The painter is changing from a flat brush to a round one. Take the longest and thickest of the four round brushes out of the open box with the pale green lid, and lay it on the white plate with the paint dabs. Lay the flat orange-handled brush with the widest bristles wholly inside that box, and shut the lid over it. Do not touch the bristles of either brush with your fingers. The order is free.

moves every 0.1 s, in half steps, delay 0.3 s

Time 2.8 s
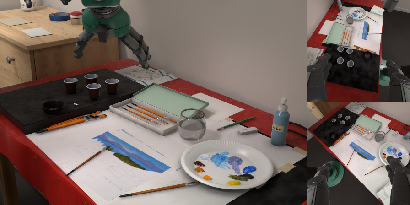C524 R472563465502581558599505489126t500425646i512574647m488574647e412487411 L408558596544580458435496424126t500575645i512426647m488426647e322486599

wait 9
R501502502 L502502499t500499500i500501500m500501500
R503508512497498495500t500506500i500494500m500494500 L506510494500494500500t500494500i500506500m500506500
R505516527495496491500t500512500i500489500m500489500 L513518490503490501500t500488500i500512500m500512500
R509524537493496488500t500511500i500489500m500489500 L516522488503486501500t500489500i500511500m500511500
R510528543491496485500t500509499i500490499m500490499 L519526486503484501500t500491500i500511500m500511500
R513532548489496483500t500507500i500489500m500489500 L521534480503482501500t500493500i500511500m500511500
R510536555488494481500t500506500i500489500m500489500 L524538478503478501500t500495500i500511500m500511500
R512538558488494481500t500506500i500488500m500488500 L526538477503478501500t500494500i500511500m500511500
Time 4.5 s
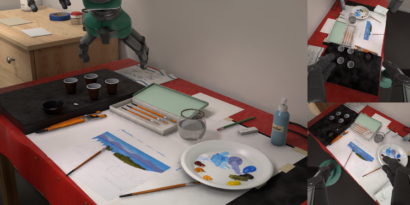C524 R473567470505583555600500491111t500436646i512563647m488563647e413487415 L410561594546580462440497420110t500564646i512437647m488437647e322486597

R514536557489494479500t500506500i500489500m500489500 L527540476504478500500t500493500i500511497m500511497
R511538556490494480500t500507500i500489500m500489500 L527538479504476500500t500492499i500511492m500511492
R511538556488494481500t500508500i500488500m500488500 L526540477503476501500t500492500i500512487m500512487
R514536557487494480500t500509500i500488500m500488500 L527540479504478500500t500492497i500512487m500512487
R514538557487494480500t500509500i500488500m500488500 L526540477504478502500t500491494i500511492m500511492
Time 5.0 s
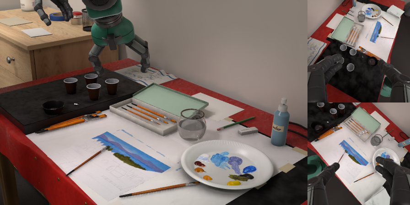C524 R477577485517587547598482498084t500446646i512546647m488546647e414487429 L417571589551582474457499410083t500554646i512454646m488454646e327486590

R511538556489494479500t500509500i500488500m500488500 L526540477504478502500t500491490i500510496m500510496
R511538556489494479500t500509500i500493500m500493500 L526538477504478500500t500489487i500509499m500509499
R513536555489494479500t500512500i500494500m500494500 L523538476504478500500t500489490i500512500m500512500
R513538555487494480500t500512500i500496500m500496500 L521536477504478500500t500491494i500505500m500505500
R510540555488494481500t500512500 L520536476503478501500t500494498i500506500m500506500
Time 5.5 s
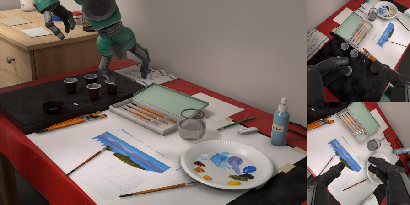C524 R481587500530587538593465507053t500459646i512529647m488529647e416489447 L425582583554583488477501403050t500540640i512473631m488473631e337487579

R510538555488492481500t500508498i500492498m500492498 L521534477503476501500t500495500i500504500m500504500
R513536555491490485500t500502500i500499500m500499500 L520534478504478500500t500495500
R515536554493490488500t500501500 L517536475504478500500t500493500
R514536553494488494500 L514540473502478503500t500494500
R513538555496484500500t500501500 L515542472501478506500t500494500
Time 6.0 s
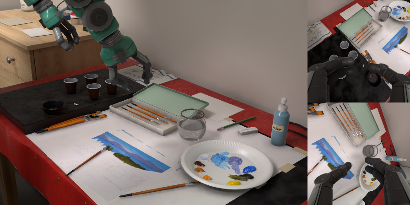C524 R484597515543585531585450518029t500475646i512521646m488521646e416494470 L431592577554584502498504400026t500526629i512484631m488484631e349490564

R515538554497482507500t500501500 L515544472500480507500t500495500
R518536555499482510500 L513546471498480508500t500498499i500502499m500502499
R517538553500480512500 L512546469496480509500t500499500i500500499m500500499
R515536554500480512500 L509544466496482509500t500499500
R515538552498480513500 L507546465495482510500i500499500m500499500
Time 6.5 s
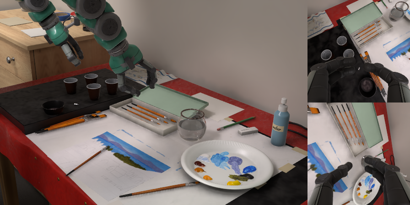C524 R488607530541585532580449531028t500476645i512522647m488522647e423502483 L435603571549586515518507402015t500518630i512485631m488485631e362496545

R517536553499480510500 L502546466495482510500
R514538553499478510500 L499544468496480512500
R515536552500480512500 L497542469496480512500
R517534551500480512500 L499542468495482510500
R515536552497480511500 L499542468495482510500
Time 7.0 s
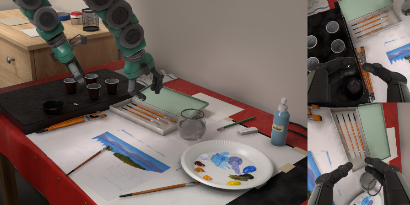C524 R492618545525590537578459547028t500477645i512522647m488522647e437515488 L437616562538590520535506406013t500516630i512485630m488485630e373506528

R515534547499482510500 L497540472495484510500
R513528544501484509500 L498534478495486508500
R510526536500486507500 L499528479495488508500
R506520529499490506500 L500522481497490507500
R503512517499494503500 L499512491498494504500
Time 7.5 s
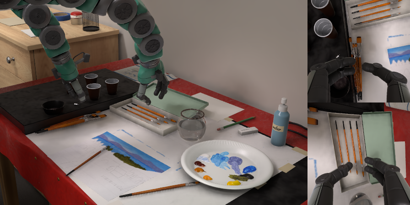C524 R496627559507592539572469562028t500477645i512522647m488522647e444532502 L436628553525594522550507414013t500516630i512485630m488485630e379518516

L498504497
hold
hold
hold
hold
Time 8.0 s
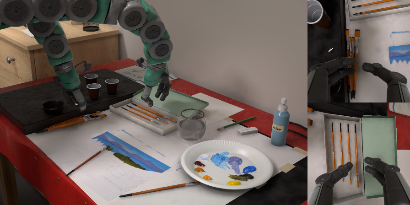C524 R497631565499592538568472568028t500477645i512522647m488522647e447542510 L436632550519596521556507418013t500516630i512485630m488485630e381523514

Re510490494
hold
R502500499e512488493
Re512488493
R499500498
Re507492496
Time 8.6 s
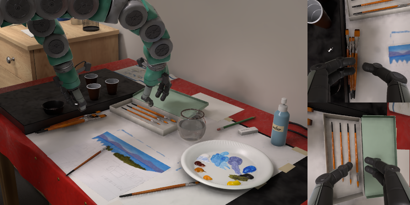C524 R497631566500592538568472568028t500477645i512522647m488522647e448540509 L436632550519596521556507418013t500516630i512485630m488485630e381523514

hold
L500502500
Re507496496
L500500500
R498506501496502498500t500505500i500495500m500495500
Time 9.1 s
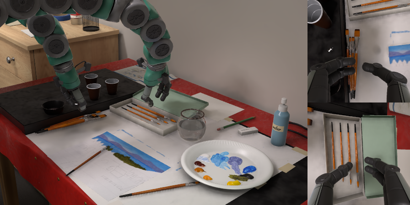C524 R497631565500592538568472568028t500477645i512522647m488522647e450538508 L436632550519596521556507418013t500516630i512485630m488485630e381523514

R495514508489504493500
R492520510484504489500t500505500i500494500m500494500
R491522512480504487500t500505500i500494500m500494500
R491522512480506487500t500505500i500494500m500494500
R493522511479506485500t500505500i500495500m500495500
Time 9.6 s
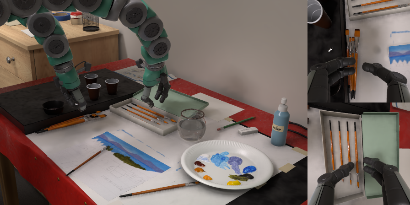C524 R497633566504594533568474568020t500481645i512518647m488518647e450537510 L436632550519596521556507418013t500516630i512485630m488485630e381523514

R495520508484504489500t500503499i500497499m500497499e480518532
R497516507492502495500t500510496i500492497m500492497e493518511
R498514501t500502499i500498499m500498499e500514500
R500512500500500500500t500506498i500495498m500495498 L500500500
R500512500t500497502i500503501m500503501
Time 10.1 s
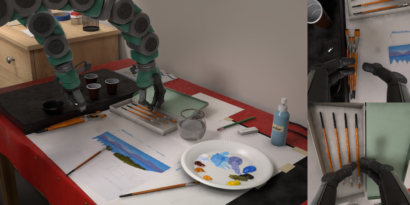C524 R495639568515597516568478569006t500488645i512511646m488511646e442540521 L436632550519596521556507417013t500516630i512485630m488485630e381523514

R499510498t500500501i500499500m500499500
R496508498t500496502i500503502m500503502
R495504496498500501500
R493502493498500504500
R488502489496500505500
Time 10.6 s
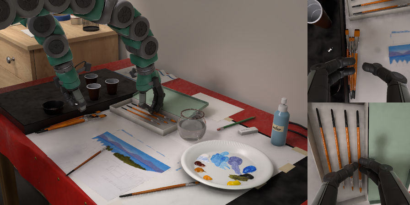C524 R495642569516597516568478570000t500491644i512508645m488508645e443542521 L436632550519596521556507418013t500516630i512485630m488485630e381523514

R486502485494500506500
R483502484494500506500
R483504484496500505500
R483504484496500505500
R486504485496500505500
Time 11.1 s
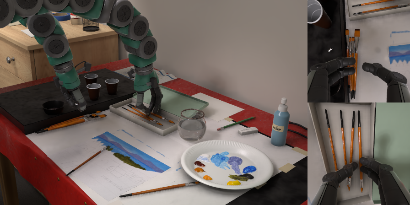C524 R492642566513598513569482570004t500489645i512510647m488510647e442541521 L436632550519596521556507418013t500516630i512485630m488485630e381523514

R492504491t500498501
R495498496497500502500t500498501i500499499
R499490498495500503500m500498499
R501478502496500505500
R501470502496500505500
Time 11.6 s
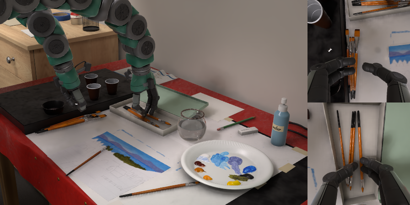C524 R489642563510599511569485571004t500490645i512511647m488511647e441539521 L436632550519596521556507418013t500516630i512485630m488485630e381523514

R500470500494500506500
R500470500493500507500t500501500
R501476502494500506500
R500490500
hold
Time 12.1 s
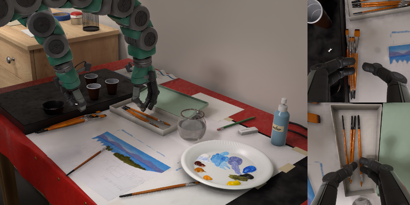C524 R489636563506600506570491571004t500488646i512510646m488510646e442538521 L436632550519596521556507418013t500516630i512485630m488485630e381523514

hold
Rt500499500i500501501m500501501
Rt500490503i500510503m500510503
Rt500471506i500530506m500530506
Rt500452503i500545503m500545503
Rt500451498i500548498m500548498
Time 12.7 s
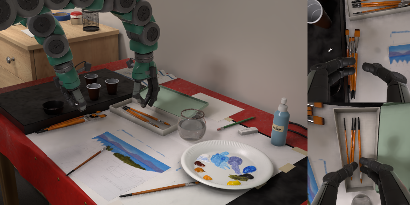C524 R489633563504600504570495571005t500489646i512510647m488510647e443538521 L436632550519596521556507418013t500516630i512485630m488485630e381523514

Rt500463494i500537494m500538494
Rt500480494i500522495m500522495
Rt500491497
hold
R500500500501500502500t500503500i500498500m500498500 L500502500499500503500
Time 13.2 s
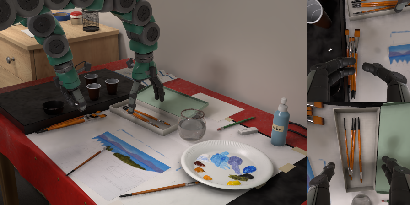C524 R489633563504600504570495571122t500429647i512568648m488568648e443538522 L436632550519596521556507418013t500516630i512485630m488485630e381523514

R502496499505500509500t500510500i500491500m500492500 L501510502499498510500
R502490499509500518500t500512500i500488500m500489500 L502520503499496517500
R503488498511500521500t500511499i500489499m500489499 L502524503499496522500
R502490496510500520500t500508499i500490499m500490499 L500526504499498524500
R503492501507498512500t500506500i500489500m500489500 L499524506499498524500
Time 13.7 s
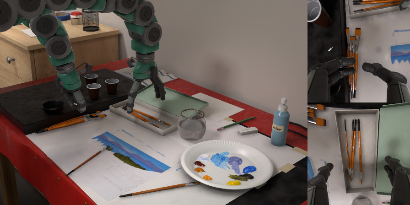C524 R489632563499600506570496571119t500431646i512567647m488568647e444538521 L436634550514597521557509418013t500516630i512485630m488485630e382524515

Rt500505500i500488500m500488500 L500524504498496523500
Rt500506500i500488498m500488499 L499524503498496520500
Rt500507500i500488494m500488495 L500520504498498515500
Rt500508500i500487488m500487489 L500518504499498510500
Rt500509499i500487486m500487485 L500512504
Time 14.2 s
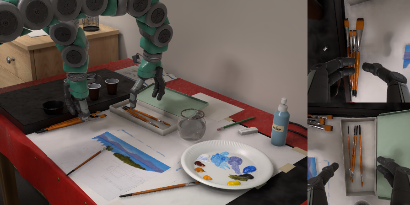C524 R489630563488598512570500572089t500444646i512549647m488550647e451542516 L435641551492598521556521420013t500516630i512485630m488485630e390533526

Rt500509495i500489490m500489489 L498512501
Rt500509492i500490496m500490495 L498510501
Rt500510488i500491499m500491499 L498508501
Rt500512489i500488500m500488500 L498508501
Rt500510493i500489500m500489500 L500506500e507496493
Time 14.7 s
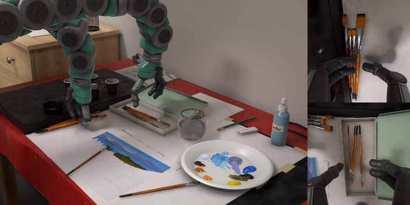C524 R489631563488598512570500572055t500457643i512529631m488529631e451542516 L435645552486597520555525420013t500516630i512485630m488485630e395538532

Rt500507497i500495500m500495500 L500506500e509492492
Rt500505499i500496500m500496500 L499506498
R500500500t500505500 Lm500499501
Rt500508500 L502502499
Rt500507500 L503502498
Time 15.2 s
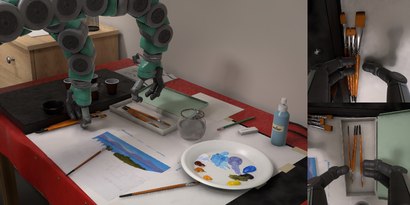C524 R489631563488598512570500572028t500471630i512516631m488516631e451542516 L435646552486597520555524420013t500516630i512485630m488486630e396538531

Rt500507500 L504502495499500498500
Rt500506500 L506500491496500498500
Rt500502498i500499499m500498499 L508500490496500498500
Rt500502499i500500499m500500499 L508500490495500496500
L507500489492500495500
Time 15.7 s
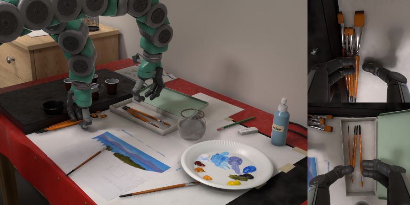C524 R489631562488598512570500572015t500482630i512514631m488514631e451542516 L435647551486597519556524420013t500516630i512485630m488485631e397538531

Ri500501500m500501500 L507502489491500494500
L506502487489500493500
L507502489489500493500
L508502490490500492500
L508500490490500492500
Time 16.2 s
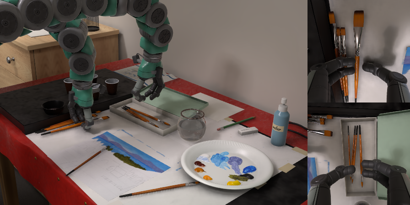C524 R489631562488598512570500572012t500485629i512514630m488514630e451542516 L438647548491599513556516419013t500516630i512485630m488485631e397537531

L504500491492500495500
L501502494496500498500
hold
hold
hold
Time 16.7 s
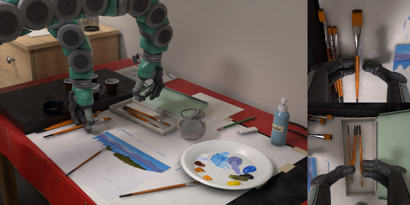C524 R489631563488598512570500572012t500485629i512514630m488514630e451542516 L439648545496600505557506418013t500516630i512485630m488485631e396535532

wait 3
Re503504493
hold
Re505510490
L500500500
R503506501499502498500e503512493
R502518503494502494500
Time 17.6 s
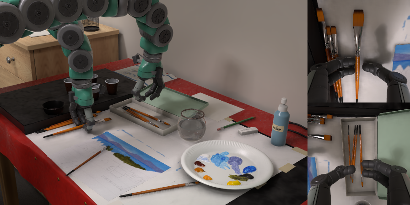C524 R489631562488598512570500572012t500485629i512514630m488514630e452543515 L439648545497600505557506418013t500516630i512485630m488485631e396535532

R501530502492500491500
R503532501491498489500
R504532500491498489500
R502534503489500490500
R504530502490500492500 L500500500
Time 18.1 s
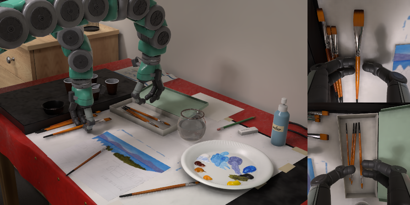C524 R490635563491599508570500571012t500485629i512514630m488514630e451546516 L439648545497600505557506418013t500516630i512485630m488485631e396535532

R503524501494500494500e495520508
R500520500498500497500e499520498
R499518498499500498500e503520493
R497516499e501518494
R499514498
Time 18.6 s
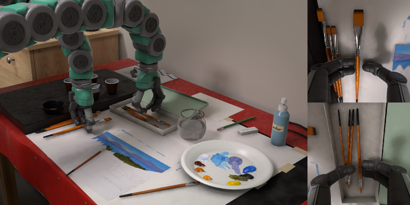C524 R491643563499600500570500572012t500485629i512514630m488514630e449552521 L439648545497600505557506418013t500516630i512485630m488485631e396535532

R500510500 L500500500
L498500504497498499500
Rt500504501i500495500m500496500 L496500505497496499500t500495500i500505500m500505500
hold
Rm500495500 Lt500495500i500505500m500505500
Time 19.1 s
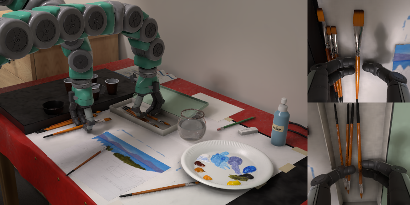C524 R491646563500600500570500572012t500486628i512514630m488514630e449556520 L439648545497600505557506418013t500516630i512485630m488485631e396535532

Rt500503501i500495500m500495500 Lt500501500i500502500
Rt500498501i500500501m500495500 Lt500500498i500501499m500502498
Rt500499500i500499499m500500499 Lt500498498i500502499m500502498
Rt500501498i500498498m500499498 Lt500497498
Rt500502498 Lt500497499i500502499
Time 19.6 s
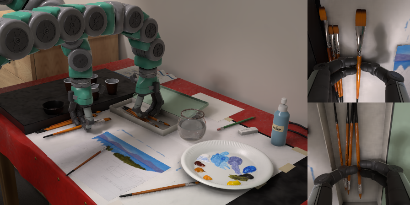C524 R491646563500600500570500572003t500490629i512510631m488510631e450556520 L439648545497600503559504419006t500512630i512489631m488489631e396534533

Rt500503499i500498499m500498499 Lm500502500
hold
hold
hold
Rt500502499
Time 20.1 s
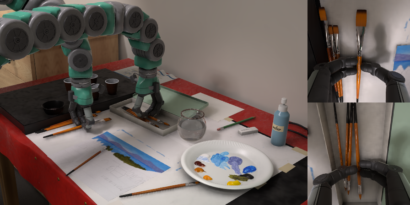C524 R491647563500600500570500572003t500489628i512509630m488509630e450556520 L439648545497600503558504419005t500512629i512490630m488490630e396534533

hold
R500498500 L500500500
R500494500 L500494500
R500490500 L500488500
R500484500 L500484500
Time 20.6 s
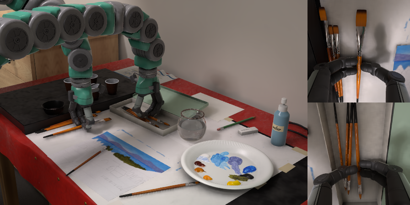C524 R491646563500600500570500572003t500490629i512509631m488509630e450556520 L439647545497600503558504419005t500512629i512490630m488490630e396534533

R500480500 L500482500
R498478501 L502478499
R498476501 L502474499
R500474500 L500472500
R500480500 L497478499
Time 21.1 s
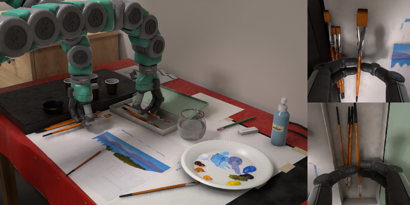C524 R491644563500600500570500572003t500489629i512509630m488509630e449553519 L439645545497600503558504419005t500512629i512490630m488490631e395532533

R500490500 L497490499
L500498500
hold
hold
R504480495506504494500
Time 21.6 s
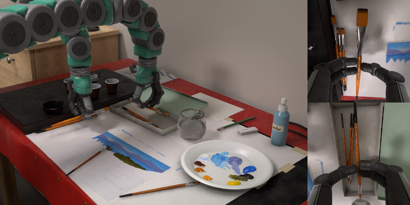C524 R490638563500600500570500572003t500489629i512509630m488509630e448550519 L439639545497600503558504419005t500512629i512490630m488490631e393528532

R507458489511506488500
R509442480512508485500e467422469
R511440479514512484500
R518440472516514481500 L503492501501504497500
R526446458518516480500 L511478503502508492500
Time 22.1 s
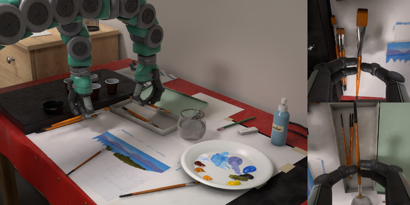C524 R492633562504600504571494570003t500489629i512509630m488509630e446543517 L439639545497600503558504419005t500512629i512490630m488490631e394528532

R533456447515520479500 L519460505500514486500
R538470439511526479500 L528442506502522480500t500497499i500502499m500503498
R543480436509528480500 L533432512501526476500
R547488431509528480500 L536436513503526475500
R549492427509528480500 L535448511505526478500
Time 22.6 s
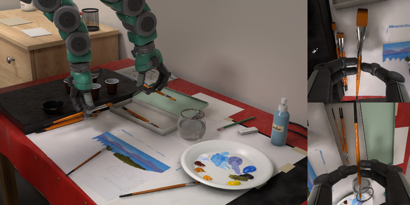C524 R498619552523596517577471557003t500489629i512509630m488509630e435523509 L441634546503600504554501416005t500512629i512490630m488490631e392524531

R550498425507530481500 L536458508508526479500
R551500426507530484500 L531468509510528482500
R552502425506528487500 L531476509513528483500
R555504421501528494500 L531482509514528482500
R558504422500528504500 L534486509514528482500
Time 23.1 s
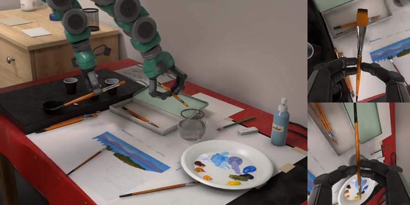C524 R511615533544588516583453532003t500489629i512509630m488509630e432518502 L451619549525597504531496405004t500512630i512490630m488490631e385513531

R558508419499528510500 L536490508513528483500
R560512418500526512500 L540492511513528483500
R558516419498528513500 L540496511513528487500
R558520422498530513500 L541498512512528497500
R555530429502526515500 L542500511509528506500
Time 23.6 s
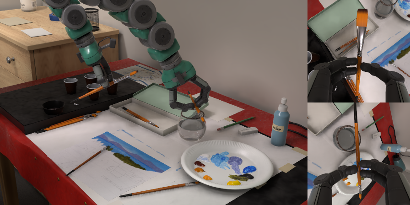C524 R527616512548588505587452508003t500489629i512509630m488509630e442522491 L461613551541591506504505400004t500512630i512490630m488490631e385511533

R548548440507520519500 L544502510508528514500
R538560451509514523500e577566453 L542510511507528519500
R524560466508510521500 L544510510507528519500
R512548478505508516500 L542514511507528519500
R509520492 L542514511507526519500
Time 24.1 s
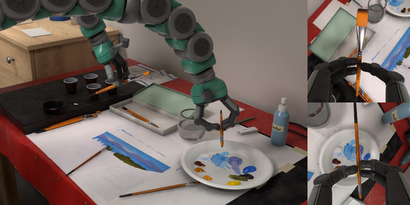C524 R542623492534594497593465485003t500489629i512509630m488509630e462535474 L472613554542591504477514404004t500512630i512490630m488490631e391515540

R500508500501500502500 L540518511507524519500e558562540
L534520509505524516500e555562525
R500498500 L531522509507522515500e550570516
L527526509507518512500e543570504
L522536505507516507500e535562492
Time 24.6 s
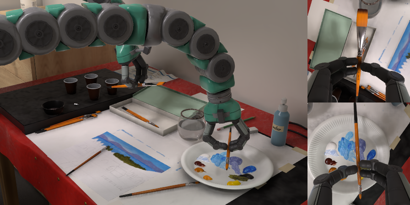C524 R545633487523597499595477479003t500489629i512509630m488509630e471547469 L484617557525597502451514414004t500512630i512490630m488490631e406530552

R500500500 L519542505509514506500e529562487
L519542505510514505500
L517542501508512505500
L513534502507510503500
L510532501507510503500
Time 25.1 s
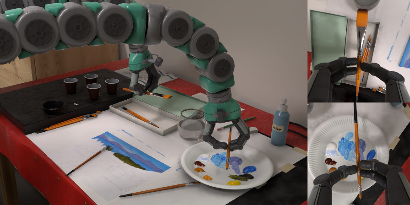C524 R545633487523597499595477479003t500489629i512509630m488509630e471546469 L490625560515599505436513424004t500512630i512490630m488490631e417549553

L506532499505508504500e517562463
L501520502504506502500e510540470
R500500500 L498510501
L500502500503500501500
hold
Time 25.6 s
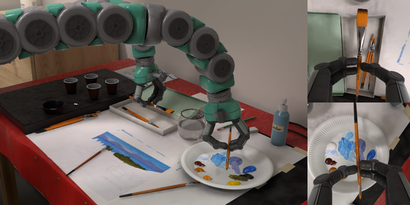C524 R545633487523597499595477479003t500489629i512509630m488509630e471546469 L493635560512599509428515432004t500512630i512490630m488490631e423569547

R500500500
hold
hold
hold
hold
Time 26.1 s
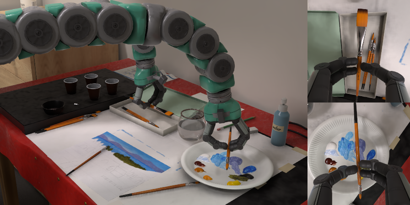C524 R545633487523597499595477479003t500489629i512509630m488509630e471546469 L493636560511599510427515433004t500512630i512490630m488490631e423569545

hold
R500514500 L501514502
R500528500 L503528501500498500500e501498502
R499534498 L503534501
R498530497 L503532501
R499524498 L500526500
R500516500 L500516500
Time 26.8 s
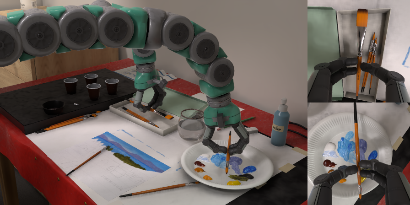C524 R545637487523597499595477479003t500489629i512509630m488509630e471548469 L493639560511599511428515432004t500512630i512490630m488490631e423569546

R500512500 L500512500
R500510500 L503510501
R500506500 L502506499
Ri500498500 Li500501500m500502499
Rt500501500i500499500m500499500 Lt500499500i500501500m500501500
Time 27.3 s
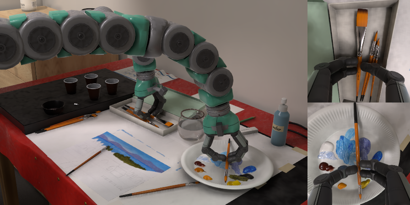C524 R545642486523597499595477479003t500489629i512509630m488509630e472552469 L493645561511599511428515432004t500512630i512490630m488490631e423571546

Rt500499500i500501500m500501500 Lt500501500i500499500m500499500
Rt500498500i500502500m500502500 Lt500502501
Rt500497500i500503500m500503500 Lt500503501i500498500m500498500
Rt500497500i500504500m500504500 Lt500504501i500497500m500497500
Rt500497500 Lt500505501m500497500
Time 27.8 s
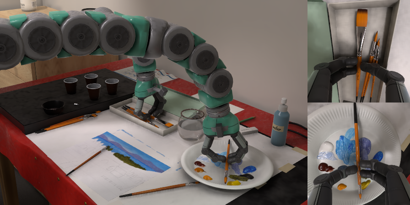C524 R545643486523597499595477479003t500489629i512509631m488510630e472552469 L493646560511599510428515432005t500512629i512490630m488490631e423571546

hold
Lt500504501
Rt500500501
Lt500503501
hold
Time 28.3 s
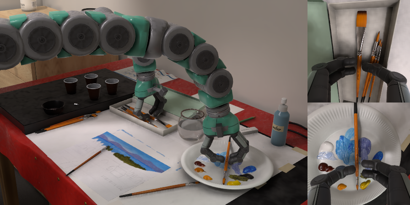C524 R545643486523597499595477479012t500485629i512513631m488514630e472552469 L493646560511599510428515432011t500515629i512487630m488486631e423571546

hold
hold
Lt500502502
hold
R501502497
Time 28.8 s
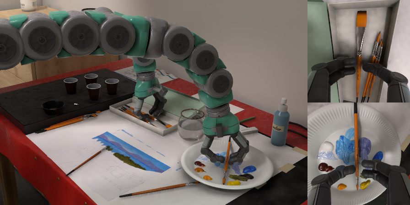C524 R545643486523597499595477479012t500485630i512514631m488514631e472552469 L493646560511599510428515432013t500516629i512487630m488486631e423572546

hold
R500500500 Lt500502502
hold
R500498500 L500502500
R500494500 L500496500
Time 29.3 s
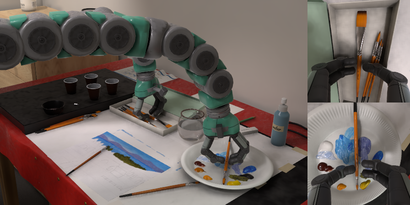C524 R545643486523597499595477479012t500485630i512514631m488514631e472552469 L493645560511599510428515432013t500516629i512487630m488486631e423572546

R500486500 L500488500
R500476500 L501476502t500500501
R500468500501500502500t500497500i500503500m500502500 L501468502t500498499i500499500
R500468504504502502500t500492500i500508500m500508500 L502466503500500496500e495456491
R499472510506504501500t500487500i500513500m500513500 L497470499499500494500e488422484
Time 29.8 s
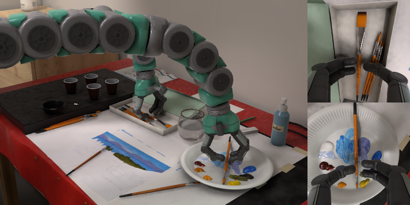C524 R545641486523597499595477479012t500485630i512514631m488514631e472551469 L493644560511599510428515432014t500518631i512487630m488486631e423570546

R498472513507504503500t500485501i500515500m500515500 L494468499497500492500t500499499e483422487
R499468517509506504500 L493468500496500490500e477432493
R500458523511508503500 L489454502496502486500e466422495
R499446533514508503500t500498500 L486444504497502483500e457416499
R497444537518510506500 L480440505494502483500t500503500i500497500m500496500e449422506
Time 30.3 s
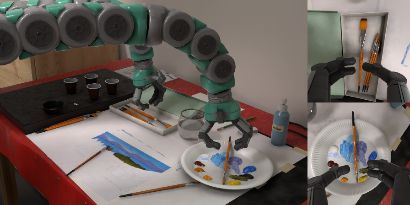C524 R545633488522598503595479476036t500473630i512525631m488525631e471546469 L493636561515598509429517432013t500516630i512486630m488486631e421558544

R499456543520512506500t500500499 L467444511491498485500t500509500i500491500m500491500e442428520
R498466550520512506500 L453452520488492489500t500514500i500486500m500486499e437428539
R497472560522512505500 L444456528488488491500t500515501i500484501m500484501
R497480568525516506500 L435460531486486492500m500489501
R496490573528518506500 L426464536484486493500i500494501
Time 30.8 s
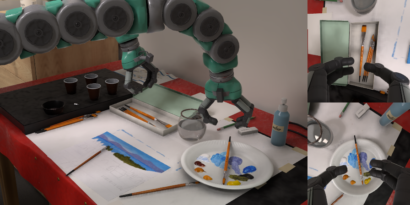C524 R544620499518597516592489464047t500467630i512531631m488531631e472542468 L487621563530595503432524430024t500521630i512481630m488481631e409537545

R496496585530518507500 L421464540482484494500
R496498592531518509500 L416464543482484494500
R494500593531518509500 L417464544481484493500
R494502593532518506500 L416464543480484494500
R495504590532520506500 L415464545481484495500
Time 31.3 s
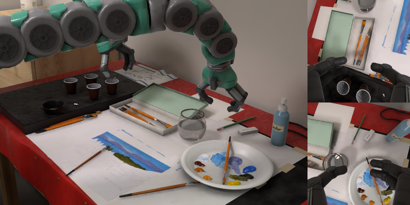C524 R543616517516592535587504450047t500467630i512531631m488531631e473544471 L470611570538593495443519420049t500534630i512468632m488468632e388519564

R495506588530520507500 L412468545481484495500
R494512589530518507500e496524524 L415464545482482494500
R495518590528516506500e495532526 L421468544482484494500
R495528595526516505500e496542535 L433474537486488497500
R494534593525516503500 L452484529490492499500
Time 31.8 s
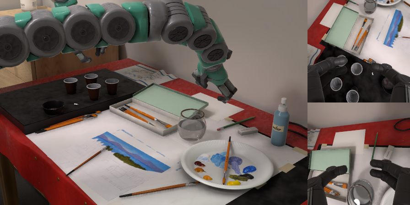C524 R541616545517579559575528440047t500467630i512531631m488531631e472549479 L445600581547587485458507409050t500534631i512467632m488467632e360508585

R495532576521514503500 L476492517493496500500
R498524553515510502500
R500512526
R499506506503502501500
hold
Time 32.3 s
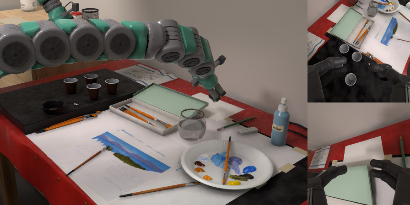C524 R540623569522566572564546438047t500467630i512531631m488531631e471560488 L432595587552583482466500406050t500534631i512467632m488467632e341506596

hold
R502518503
R507536507 L500500500
R508544509
R508540509
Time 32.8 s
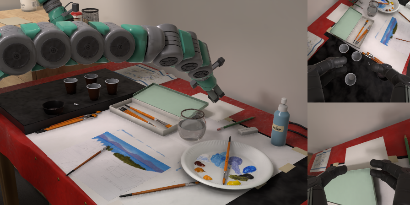C524 R540624570523564573563547438047t500467630i512531631m488531631e471562489 L432595587551584481466500406050t500534631i512467632m488467632e341506596

R508540509
R505542511
R493524519
R479504527
R472498527
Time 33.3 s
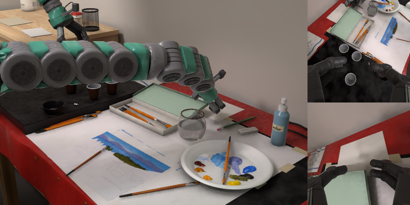C524 R542635573523565573563547438047t500467630i512531631m488531631e472575491 L432595587551584481466500406050t500534631i512467632m488467632e341506596

R471496525499498498500
R480486513500492496500
R483474503497484492500
R485472495497476488500
R485476495498470485500
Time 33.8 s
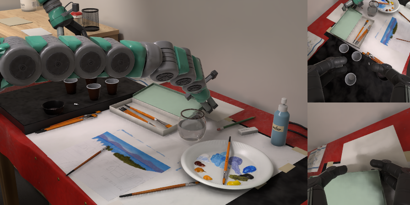C524 R536637579523564573565546439047t500467630i512531631m488531631e470574495 L432595587551584481466500406050t500534631i512467632m488467632e341506596

R484478493497466483500e512524474
R482480490497466483500e513530475
R481482488498466485500e512530478
R481480488499466484500e512532485
R483482487498464482500e511518491
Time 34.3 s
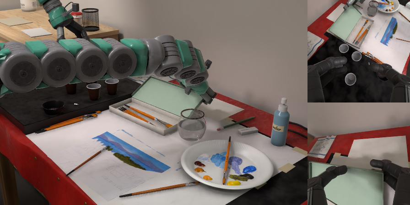C524 R531630578512564575583535457047t500467630i512531631m488532631e471573491 L432595587551584481466500406050t500534631i512467632m488467632e341506596

R482486486497466483500e509500499
R479484485497466483500e505486504
R478486483494468483500e503476505
R478486488491472477500e495454503
R478488488487478475500e485434502
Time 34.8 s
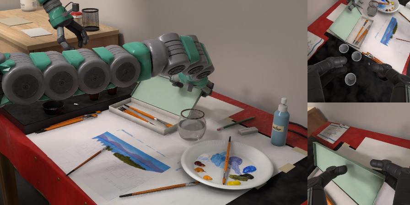C524 R526625574499565576597519485047t500467630i512531631m488532631e473576487 L432595587551584481466500406050t500534631i512467632m488467632e341506596

R479490485483480473500 L500500500
R478492483482480471500
R478494483482482471500t500501500
R480496482483482473500t500502500i500498500m500498500 L500500500
R481496481483480473500t500501500i500498499
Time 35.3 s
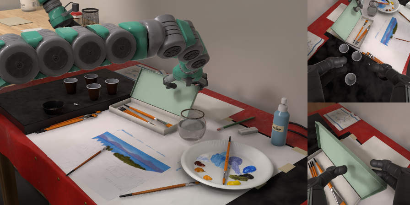C524 R520623570497574567600496508047t500467630i512531631m488532631e471563488 L432595587551584481466500406050t500534631i512467632m488467632e341506596

R483498480482482471500t500503499i500497499m500497499
R481498481482482471500t500506498i500494499m500494499
R481496481482482471500t500502500i500500501m500499500
R483500480483480473500t500502500i500499500m500499500
R484498482485480472500t500500501i500498501m500498501
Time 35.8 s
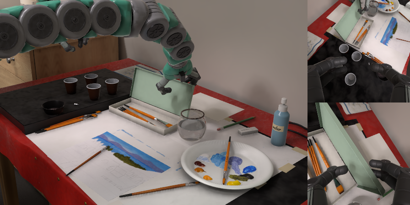C524 R515622565508583556592472527043t500470629i512529630m488529630e462548489 L432595587551584481466500406050t500534631i512467632m488467632e341506596

R484504482485482472500i500499500m500499500
R482506478484482474500t500502499i500497499m500497499
R481512474488488484500t500501500i500500499m500501500
R478518472494496494500t500497500i500503500m500503500
R471522476494498499500e470492509
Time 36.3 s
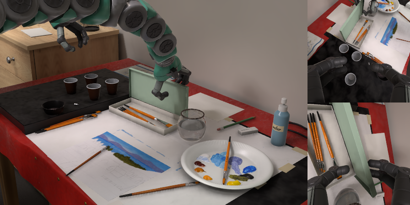C524 R511622559522586546575455548037t500472629i512526631m488526630e449539492 L432595587551584481466500406050t500534631i512467632m488467632e341506596

R466526483494498501500e470488523
R468528489494496501500t500496500i500504500m500504500e474488530
R473528491493496500500t500498500i500502500m500502500e481492530
R479528492490496499500t500496503i500505504m500505504e485496526
R481524493491496501500t500499501i500502500m500502500e489500521
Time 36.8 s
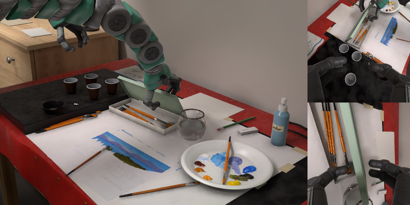C524 R504627553525587542571454554042t500470629i512528630m488529630e440538494 L432595587551584481466500406050t500534631i512467632m488467632e341506596

R485518491491498501500t500496506i500506507m500506507
R488512491493498500500t500498503i500503504m500503504
R489508493496498500500t500494508i500505508m500505508
R489502490t500498503i500501501m500501501
R488502489t500495506i500504505m500504505e490492506
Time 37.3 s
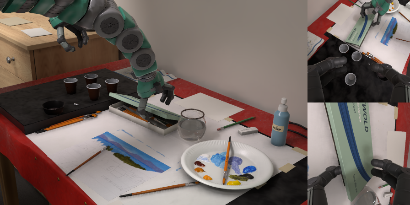C524 R499634550524590536568458560054t500465634i512535635m488536635e436537499 L432595587551584481466500406050t500534631i512467632m488467632e341506596

R490504487e490492506
R490506487e491494505
R492506491e493494507
R492502491e494492509
R491502489e493490507
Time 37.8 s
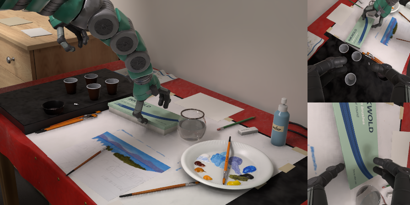C524 R496636548523591535568459561065t500458641i512541642m488541642e433536501 L432595587551584481466500406050t500534631i512467632m488467632e341506596

hold
hold
hold
hold
R499482498
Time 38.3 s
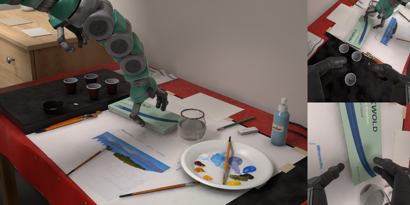C524 R494636545523591535568459561066t500458642i512541643m488541643e432534502 L432595587551584481466500406050t500534631i512467632m488467632e341506596

R495464496
R496448493
R494438487
R495438480500506500500
R497446472503516501500
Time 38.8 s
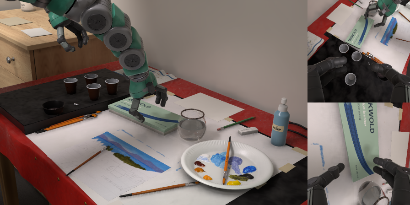C524 R493631545523591535568459561066t500458642i512541643m488541643e430531502 L432595587551584481466500406050t500534631i512467632m488467632e341506596

R500454465506524501500
R500456462507530500500
R498458459507532500500
R499460453507534500500
R500456455508532497500
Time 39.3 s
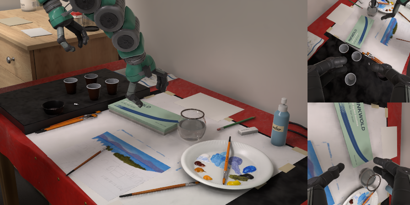C524 R493617539527590535574458552066t500458642i512541643m488541643e423519500 L432595587551584481466500406050t500534631i512467632m488467632e341506596

R501458452506532499500e464474494
R501458452507534500500
R502458454507532500500
R500466462504526500500
R501478471503520501500
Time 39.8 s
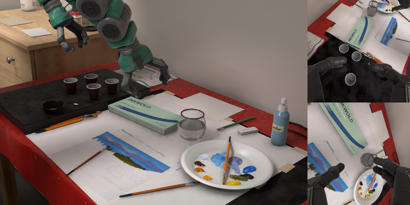C524 R493604525539587531586454521066t500458642i512541643m488541643e415509498 L432595587551584481466500406050t500534631i512467632m488467632e341506596

R500488486502512499500
hold
hold
hold
hold
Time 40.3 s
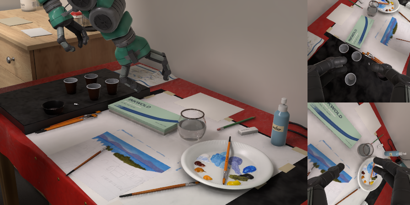C524 R493598517545585527588453502066t500458642i512541643m488541643e409505496 L432595587551584481466500406050t500534631i512467632m488467632e341506596

hold
hold
hold
hold
hold
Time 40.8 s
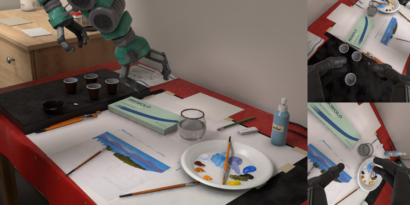C524 R493598518545585527588453502066t500458642i512541643m488541643e408505496 L432595587551584481466500406050t500534631i512467632m488467632e341506596

hold
hold
hold
hold
hold
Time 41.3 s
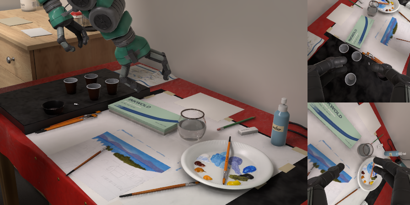C524 R493598518545585527588453502066t500458642i512541643m488541643e408505496 L432595587551584481466500406050t500534631i512467632m488467632e341506596

done
